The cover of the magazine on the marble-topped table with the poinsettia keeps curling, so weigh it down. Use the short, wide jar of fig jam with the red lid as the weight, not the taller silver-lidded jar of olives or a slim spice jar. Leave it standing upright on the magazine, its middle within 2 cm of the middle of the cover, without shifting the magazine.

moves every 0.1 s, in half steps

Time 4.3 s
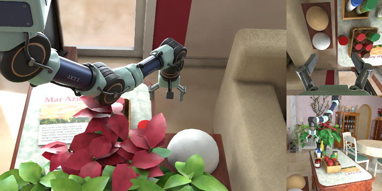C548 R529777496500600500400500498096e476705443

hold
R504494501498494499500
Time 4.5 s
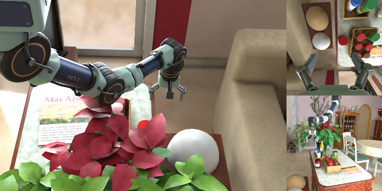C548 R529777496500600500400500498096e476705443

R512484502495482496500
R523472506494470493500
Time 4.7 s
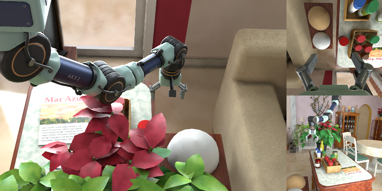C548 R531775497502600498401502490096e476704444

R530464507491460490500
R533456508490454488500
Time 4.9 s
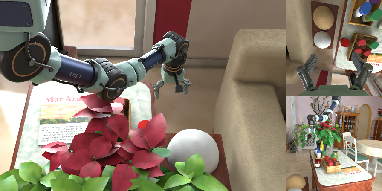C548 R534771497506600495403505475096e477703446

R538450507488448487500
R541448509488444487500
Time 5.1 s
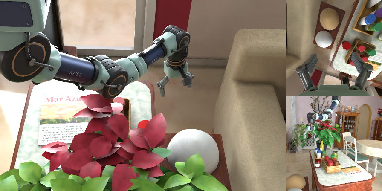C548 R539766498512599493410508457096e478701447

R541448511488444487500
R539448510486444486500
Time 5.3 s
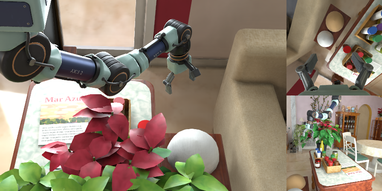C548 R542761499518598492421509439096e479700449

R541446511487446484500
R539448510486446486500
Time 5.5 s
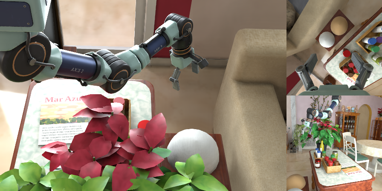C548 R547755500524597491436509424096e480698450

R540450508488444487500
R541448511488444487500
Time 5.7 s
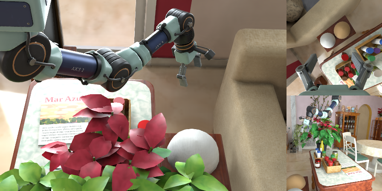C548 R551750501530595493453508412096e480698450

R541448509487444484500
R538450512488448487500
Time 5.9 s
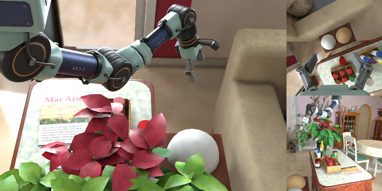C548 R555744502536593495471506404096e481697451

R537454509490450488500
R531460507491456488500
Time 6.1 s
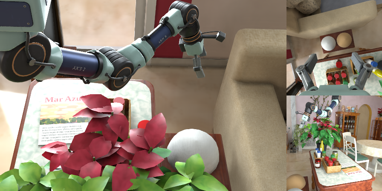C548 R559739503541591498489503401096e482696450

R523470506493466491500
R516480504494478493500
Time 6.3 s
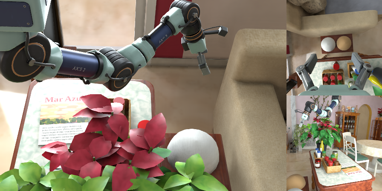C548 R561737504543590500500500400096e482696450

hold
hold
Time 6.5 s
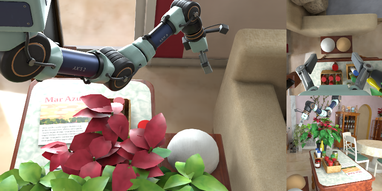C548 R561736504544590501502500400096e482696450

hold
hold
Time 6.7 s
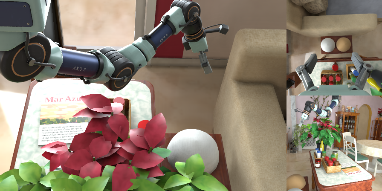C548 R561736504544590501502500400096e482696450

B500504500
B500514500
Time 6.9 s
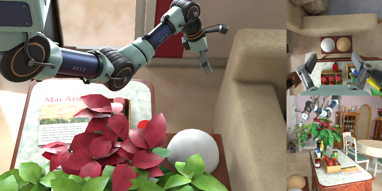C548 R561736504544590501502500400096e482696450

B501528500
B501541500
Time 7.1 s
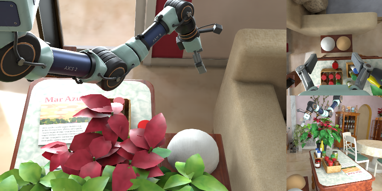C548 R554736504544590501502500400096e477696450

B501553500
B501560500
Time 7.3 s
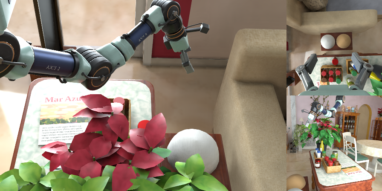C548 R543736504544590500502500400096e467696450

B502564500
B502563500
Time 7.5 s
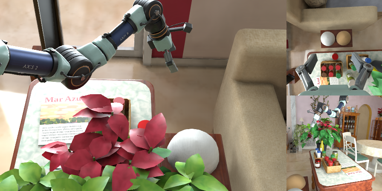C548 R529736504544590501502500400096e453696450

B501561500
B501555500
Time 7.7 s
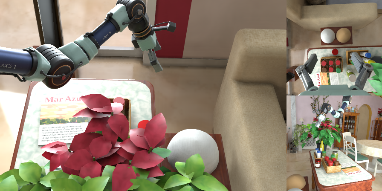C548 R517736504544590500502500400096e441696450

B501546500
B501533500
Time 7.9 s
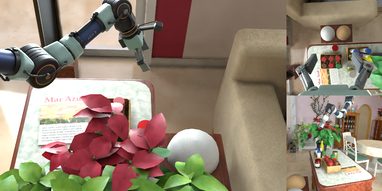C548 R507736504544590501502500400096e430696450

B500518500
hold
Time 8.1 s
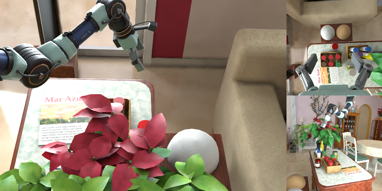C548 R504736504544590501502500400096e425696450

hold
hold
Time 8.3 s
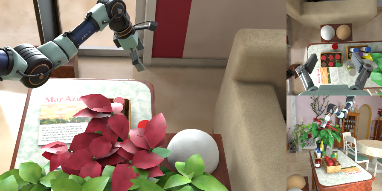C548 R505736504544590501502500400096e425696450

hold
hold
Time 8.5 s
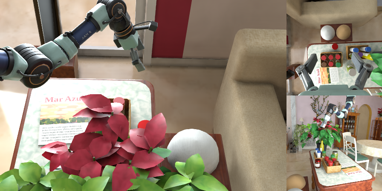C548 R505736504544590501502500400096e426696450

hold
R500504500
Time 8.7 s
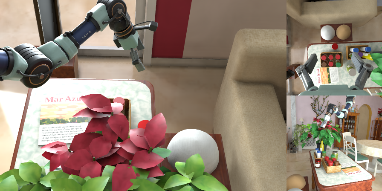C548 R505736504544590501502500400096e426696450

R500510500e500510500
R500518500e500520500
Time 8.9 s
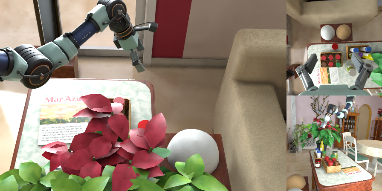C548 R505738504544590500502500400096e426697450

R500524500e500528500
R500530500e500532500
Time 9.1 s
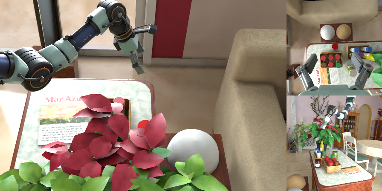C548 R505740504544590501502500400096e426700450

R500540500e500538500
R500546500e500542500
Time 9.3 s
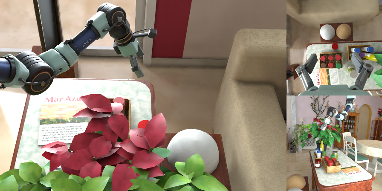C548 R505745504544590500502500400096e426703450

R500552500e498546499
R500552500e498546499
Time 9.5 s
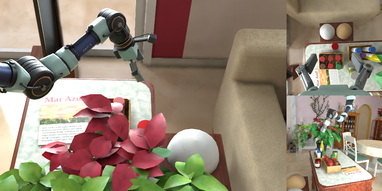C548 R505750504544590501502500400096e426708450

R500548500e500546500
R500542500e500544500
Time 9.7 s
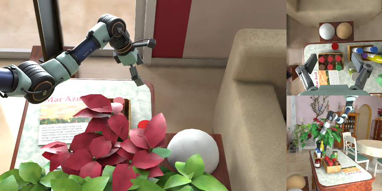C548 R505755504544590501502500400096e425713450

R500544500e500544500
R500546500e500544500
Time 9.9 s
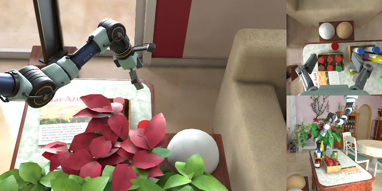C548 R505760504544590501502500400096e425717450

R500544500e500544500
R500540500e500544500
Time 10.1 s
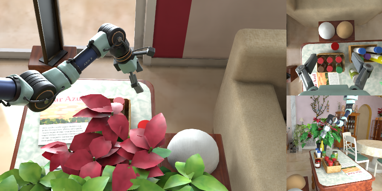C548 R505764504544590501502500400096e425722450

R500544500e500546500
R500546500e500546500
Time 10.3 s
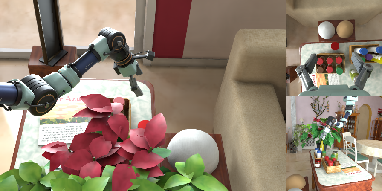C548 R505769504544590501502500400096e425727450

R500548500e500546500
R500546500e500546500
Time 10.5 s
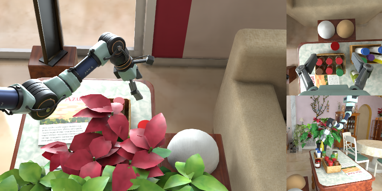C548 R505774504544590500502500400096e425731450

R500546500e500546500
R500544500e500546500
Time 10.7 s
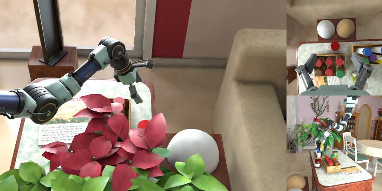C548 R505779504544590500502500400096e425736450

R500544500e500546500
R500546500e500546500
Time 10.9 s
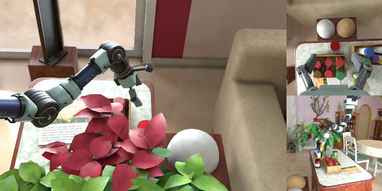C548 R505783504544590501502500400096e425741450

R500546500e500546500
R500546500e500546500
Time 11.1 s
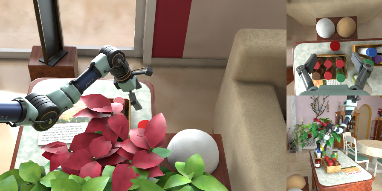C548 R505788504544590501502500400096e425745450

R500548500e500548500
R500548500e500548500
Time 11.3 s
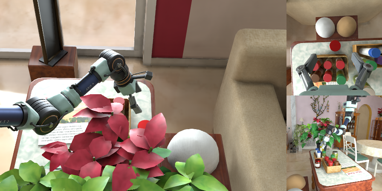C548 R505793504544590500502500400096e425750450

R500546500e500546500
R500544500e500544500
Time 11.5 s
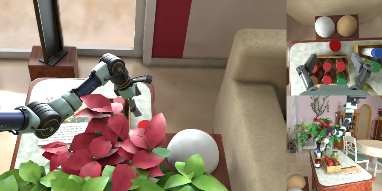C548 R505798504544590500502500400096e425755450

R500544500e500544500
R500542500e500546500
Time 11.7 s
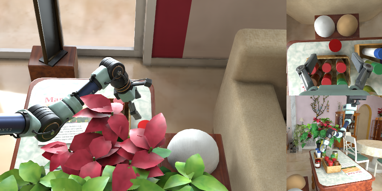C548 R505802504544590501502500400096e425760450

R500546500e500548500
R500546500e500546500
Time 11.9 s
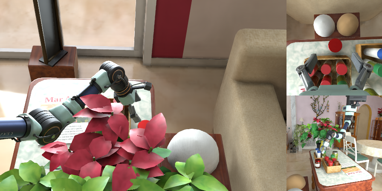C548 R505807504544590501502500400096e425765450

R500548500e500546500
R500544500e500546500
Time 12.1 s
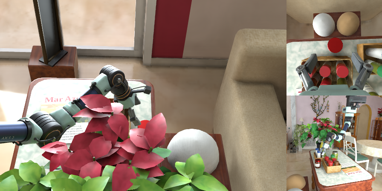C548 R505812504544590501502500400096e425769450

R500546500e500546500
R500544500e500544500
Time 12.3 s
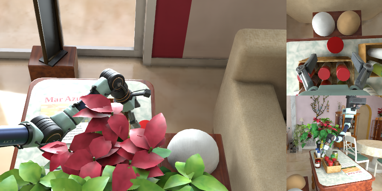C548 R505817504544590501502500400096e425774450

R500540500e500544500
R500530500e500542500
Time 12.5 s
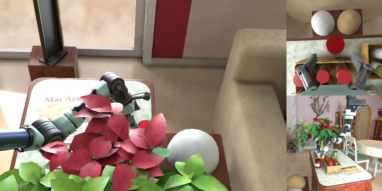C548 R505820504544590501502500400096e425779450

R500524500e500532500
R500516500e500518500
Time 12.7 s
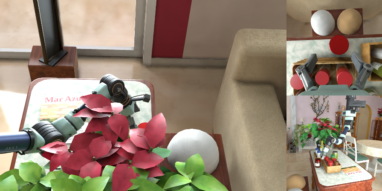C548 R505822504544590501502500400096e426782450

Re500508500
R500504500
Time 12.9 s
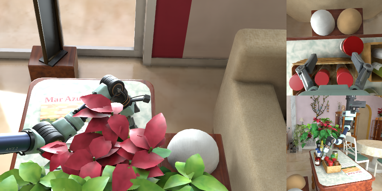C548 R505823504544590501502500400096e426783450

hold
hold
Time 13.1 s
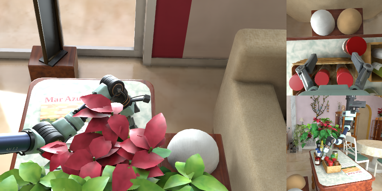C548 R505823504544590501502500400096e426783450

hold
R501500492500514500500
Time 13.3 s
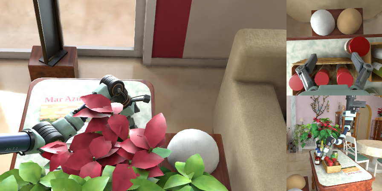C548 R505823504544590500501500400096e426783450

R502500482500530500500
R503498474500542500500
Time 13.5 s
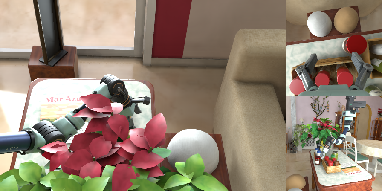C548 R505823502544590495488500401096e426783451

R505498470500550500500
R504500467500552500500
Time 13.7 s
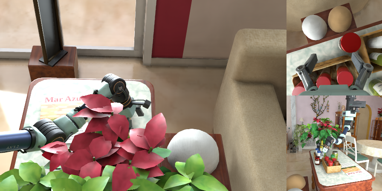C548 R505823498542590487470500405096e427781452

R504498467500552500500
R504498467500552500500
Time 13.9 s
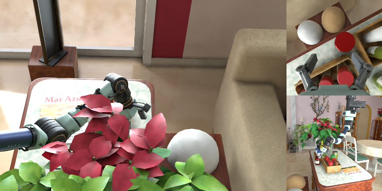C548 R506823495539590480453501412096e428779453

R505498468499552502500
R504498472499546502500
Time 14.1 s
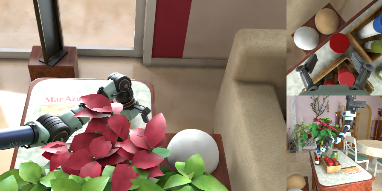C548 R506823492534590473438500422096e431776454

R502498477498536499500
R499500487498522499500
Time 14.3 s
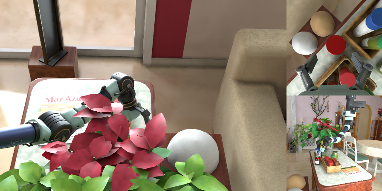C548 R506822490531590469429500430096e432773455

hold
hold
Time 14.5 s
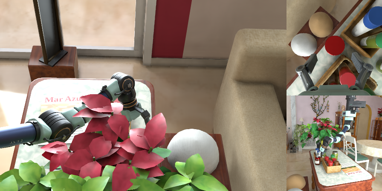C548 R506822489530590468428500431096e433772455

hold
R506512496
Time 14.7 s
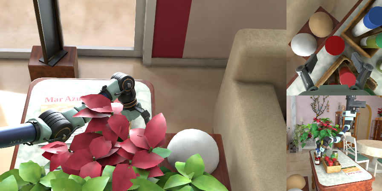C548 R506823489531590468428500431096e433772455

R510526489500502500500
R516546480
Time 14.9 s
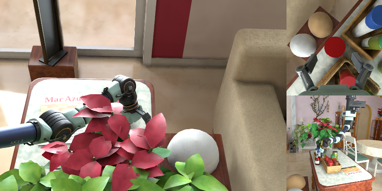C548 R508826488530590468427500432096e434772455

R521556478
R518554481
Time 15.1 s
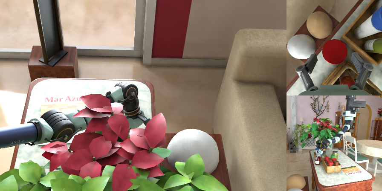C548 R510832485530590467427499432096e435771454

R514542486502500501500
R510528491
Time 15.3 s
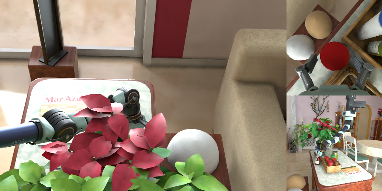C548 R511836484529590468427500432096e437769454

R507520492
R503512497
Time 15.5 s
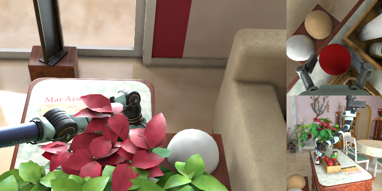C548 R512838483529590468427500432096e438768454

hold
hold
hold
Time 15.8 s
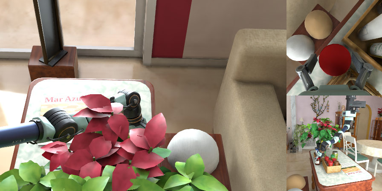C548 R512838483530590468427500432096e438768454

R500500500500500500462
hold
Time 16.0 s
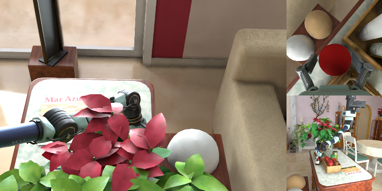C548 R512838483530590468427500432096e438768454

hold
hold
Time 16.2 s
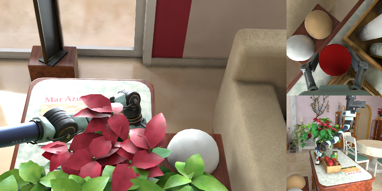C548 R512838483530590468427500432079e438768454

hold
hold
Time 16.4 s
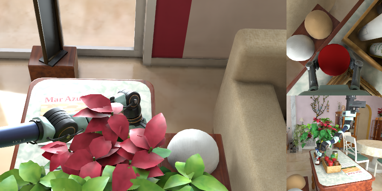C548 R512838483529590468427500432071e438768454

hold
hold
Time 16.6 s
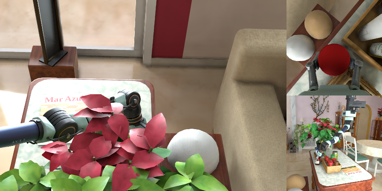C548 R512838483529590468427500432071e438768454

hold
hold
R502502501
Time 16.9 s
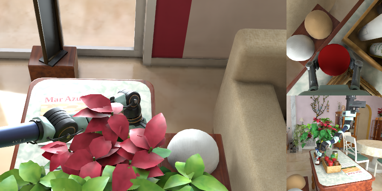C548 R512838483529590468427500432071e438768454

hold
hold
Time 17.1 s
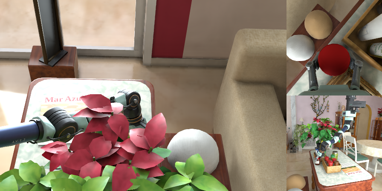C548 R512838483529590468427500432071e438767454

R502482501
R502462501
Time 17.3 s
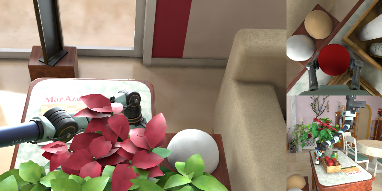C548 R512837483529590468427500432071e438768454

R502434501
R500416500
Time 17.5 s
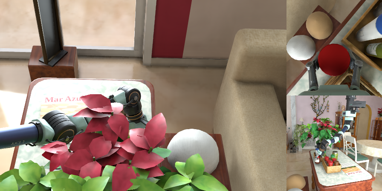C548 R512831483530590468427500432071e437771453

R501402503498490499500
R500398504498480499500
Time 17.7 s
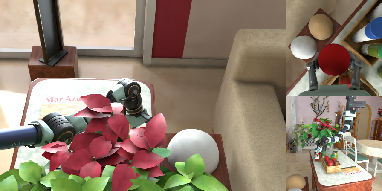C548 R512821483531590469429500430071e436772452

R493400508498472499500
R482404515498466499500
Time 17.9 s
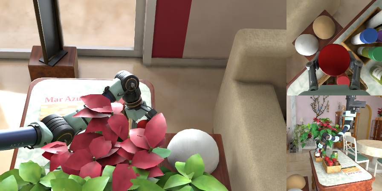C548 R511811484534590472436501423071e435774452

R464420529498462499500
R448438543500462500500
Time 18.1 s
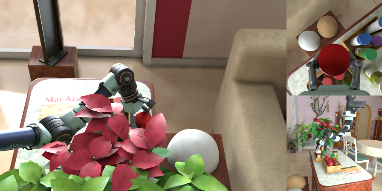C548 R508802487538590477447501415071e432776452

R432460556499462502500
R427478560497462501500
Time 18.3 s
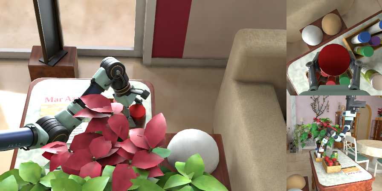C548 R501798492540590483459501409071e429778453

R424492562497462501500
R420496562500460500500
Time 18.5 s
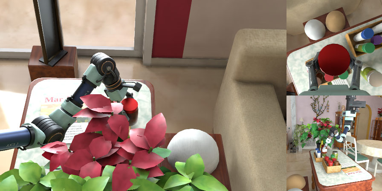C548 R494797498542590487472500404071e424780455

R420500562500460500500
R422500561500462500500
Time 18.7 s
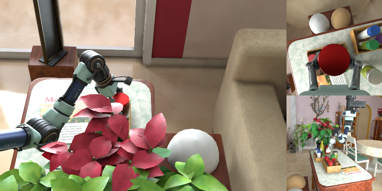C548 R485797505544590494486500401071e419783456

R424498562499462502500
R422498563501462503500
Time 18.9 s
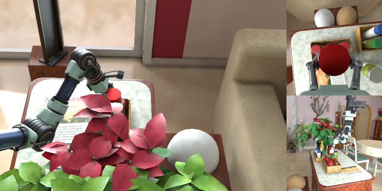C548 R477797511544590499499499400071e415785457

R422500563502462501500
R420502560500462500500
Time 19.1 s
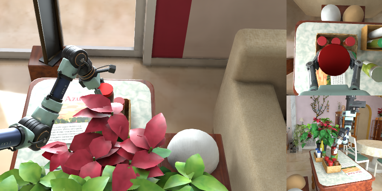C548 R469797518544590506513500401071e411786459

R419508553500462500500
R416518548502460501500
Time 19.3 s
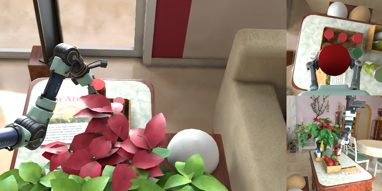C548 R461798523543590511527499404071e407787459

R415530539502460501500
R416538531500462500500
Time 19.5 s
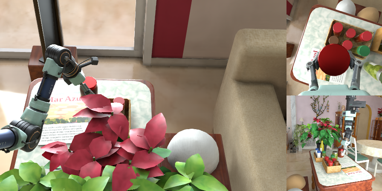C548 R452801528540590518540500408071e403790458

R420548522500462500500
R422556514499462502500
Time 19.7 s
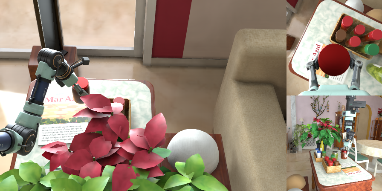C548 R444806530538590523552500415071e398793456

R426564505499462502500
R431568502502464501500
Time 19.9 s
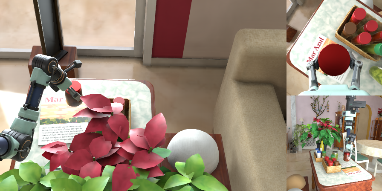C548 R436812531534590527563499423071e395797452

R442570500502474501500
R453570500500484500500
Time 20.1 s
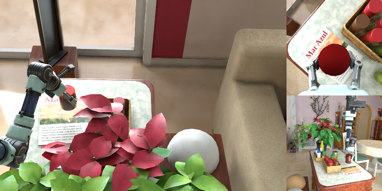C548 R429820531531590531571500430071e392801447

R470562502
R483550500
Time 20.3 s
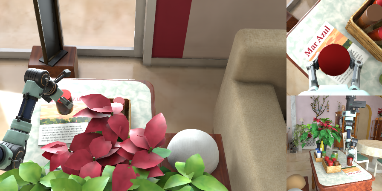C548 R426827531530590532573499432071e390802444

R494528500
hold
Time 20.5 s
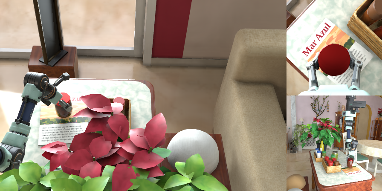C548 R425830531530590532573499432071e389803443

R502498501
hold
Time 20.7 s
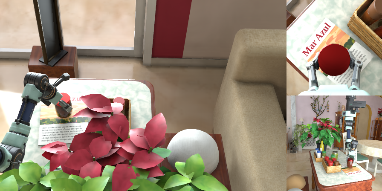C548 R425831531530590532573500432071e389803443

R501500498
R497512497
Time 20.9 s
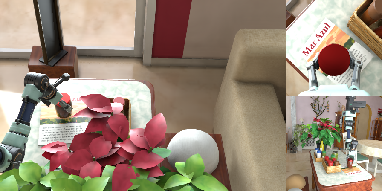C548 R425831531530590532573500432071e389803443

R496526494
R496528494
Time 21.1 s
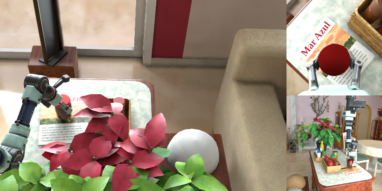C548 R425833531530590532573500432071e389804441

R498522495
R500512500
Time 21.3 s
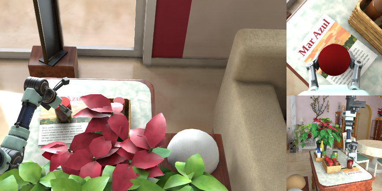C548 R424836530530590532573500432071e388804440

R500508500
hold
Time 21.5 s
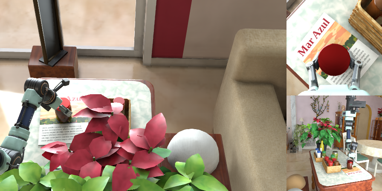C548 R424837530530590532573500432071e388805440

hold
R500498500
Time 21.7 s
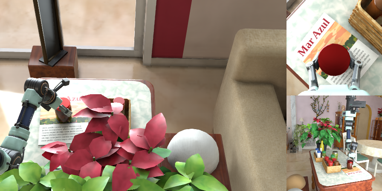C548 R424837530530590532573500432071e388805440

hold
hold
R500498500
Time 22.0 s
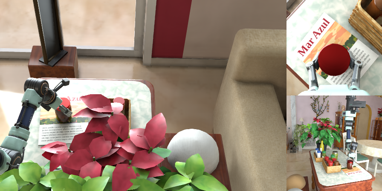C548 R424837530530590532573500432071e388805440

R500500500500500500525
hold
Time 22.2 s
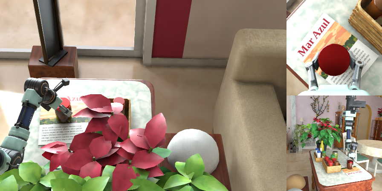C548 R424837530530590532573500432078e388805440

hold
hold
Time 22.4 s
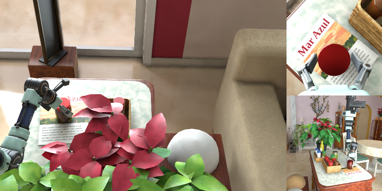C548 R424837530530590532573500432096e388805440

hold
R494482493
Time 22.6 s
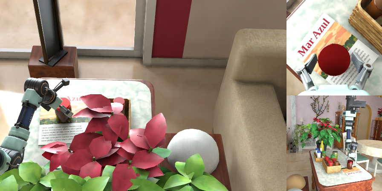C548 R424837530530590532573500432096e388805440

R487460484
R477434475503500499500
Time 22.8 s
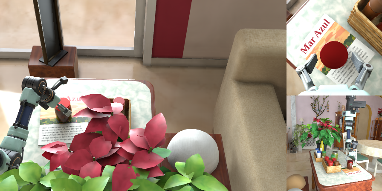C548 R423831528530590532573500432096e388805439

R471414470503500497500
R467402467506500496500
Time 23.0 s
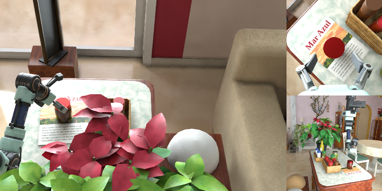C548 R419822525532589534573500432096e387805438

R468398465507500494500
R471410468505500493500
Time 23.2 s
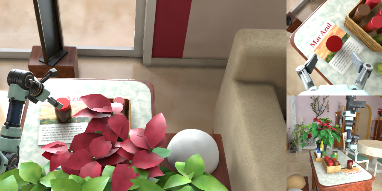C548 R416811521534587537573501432096e385806438

R475426474502500494500
R484456486501500498500
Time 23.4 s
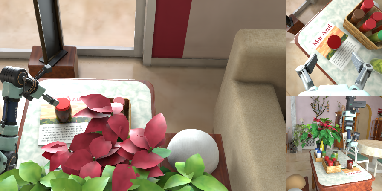C548 R414805519535586538573500432096e385805439

hold
hold
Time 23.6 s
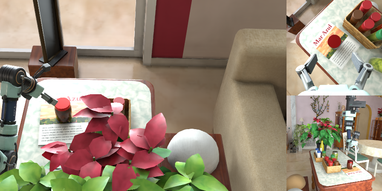C548 R413804518535586538573500432096e384805440

R500500500
R500498500
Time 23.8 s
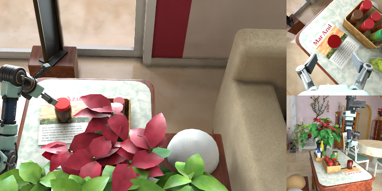C548 R413804518535586538573500432096e384805440

hold
hold
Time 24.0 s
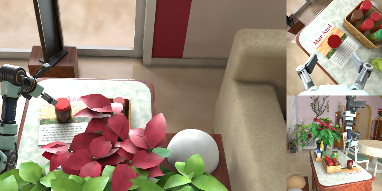C548 R413803518535586537573500432096e384805440

R498498499
hold
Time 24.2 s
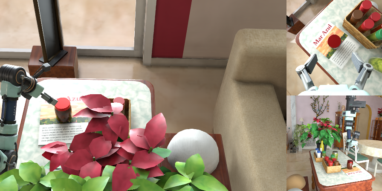C548 R413803518535586537573500432096e384805440

hold
hold
hold
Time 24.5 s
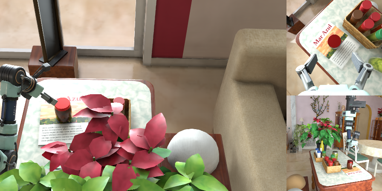C548 R413803518535586537573500432096e384805440

hold
hold
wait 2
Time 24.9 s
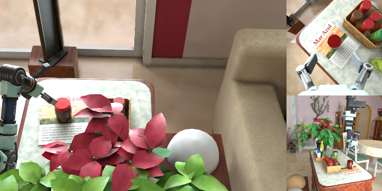C548 R413803518535586537573500432096e384805440

hold
hold
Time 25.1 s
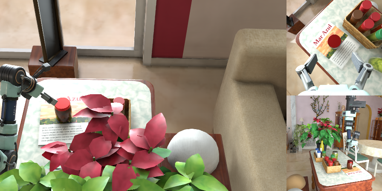C548 R413803518535586537573500432096e384805440

hold
hold
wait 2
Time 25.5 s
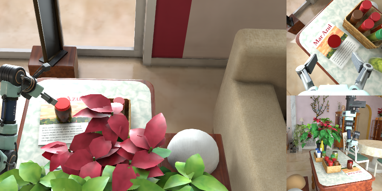C548 R413803518535586537573500432096e384805440

done
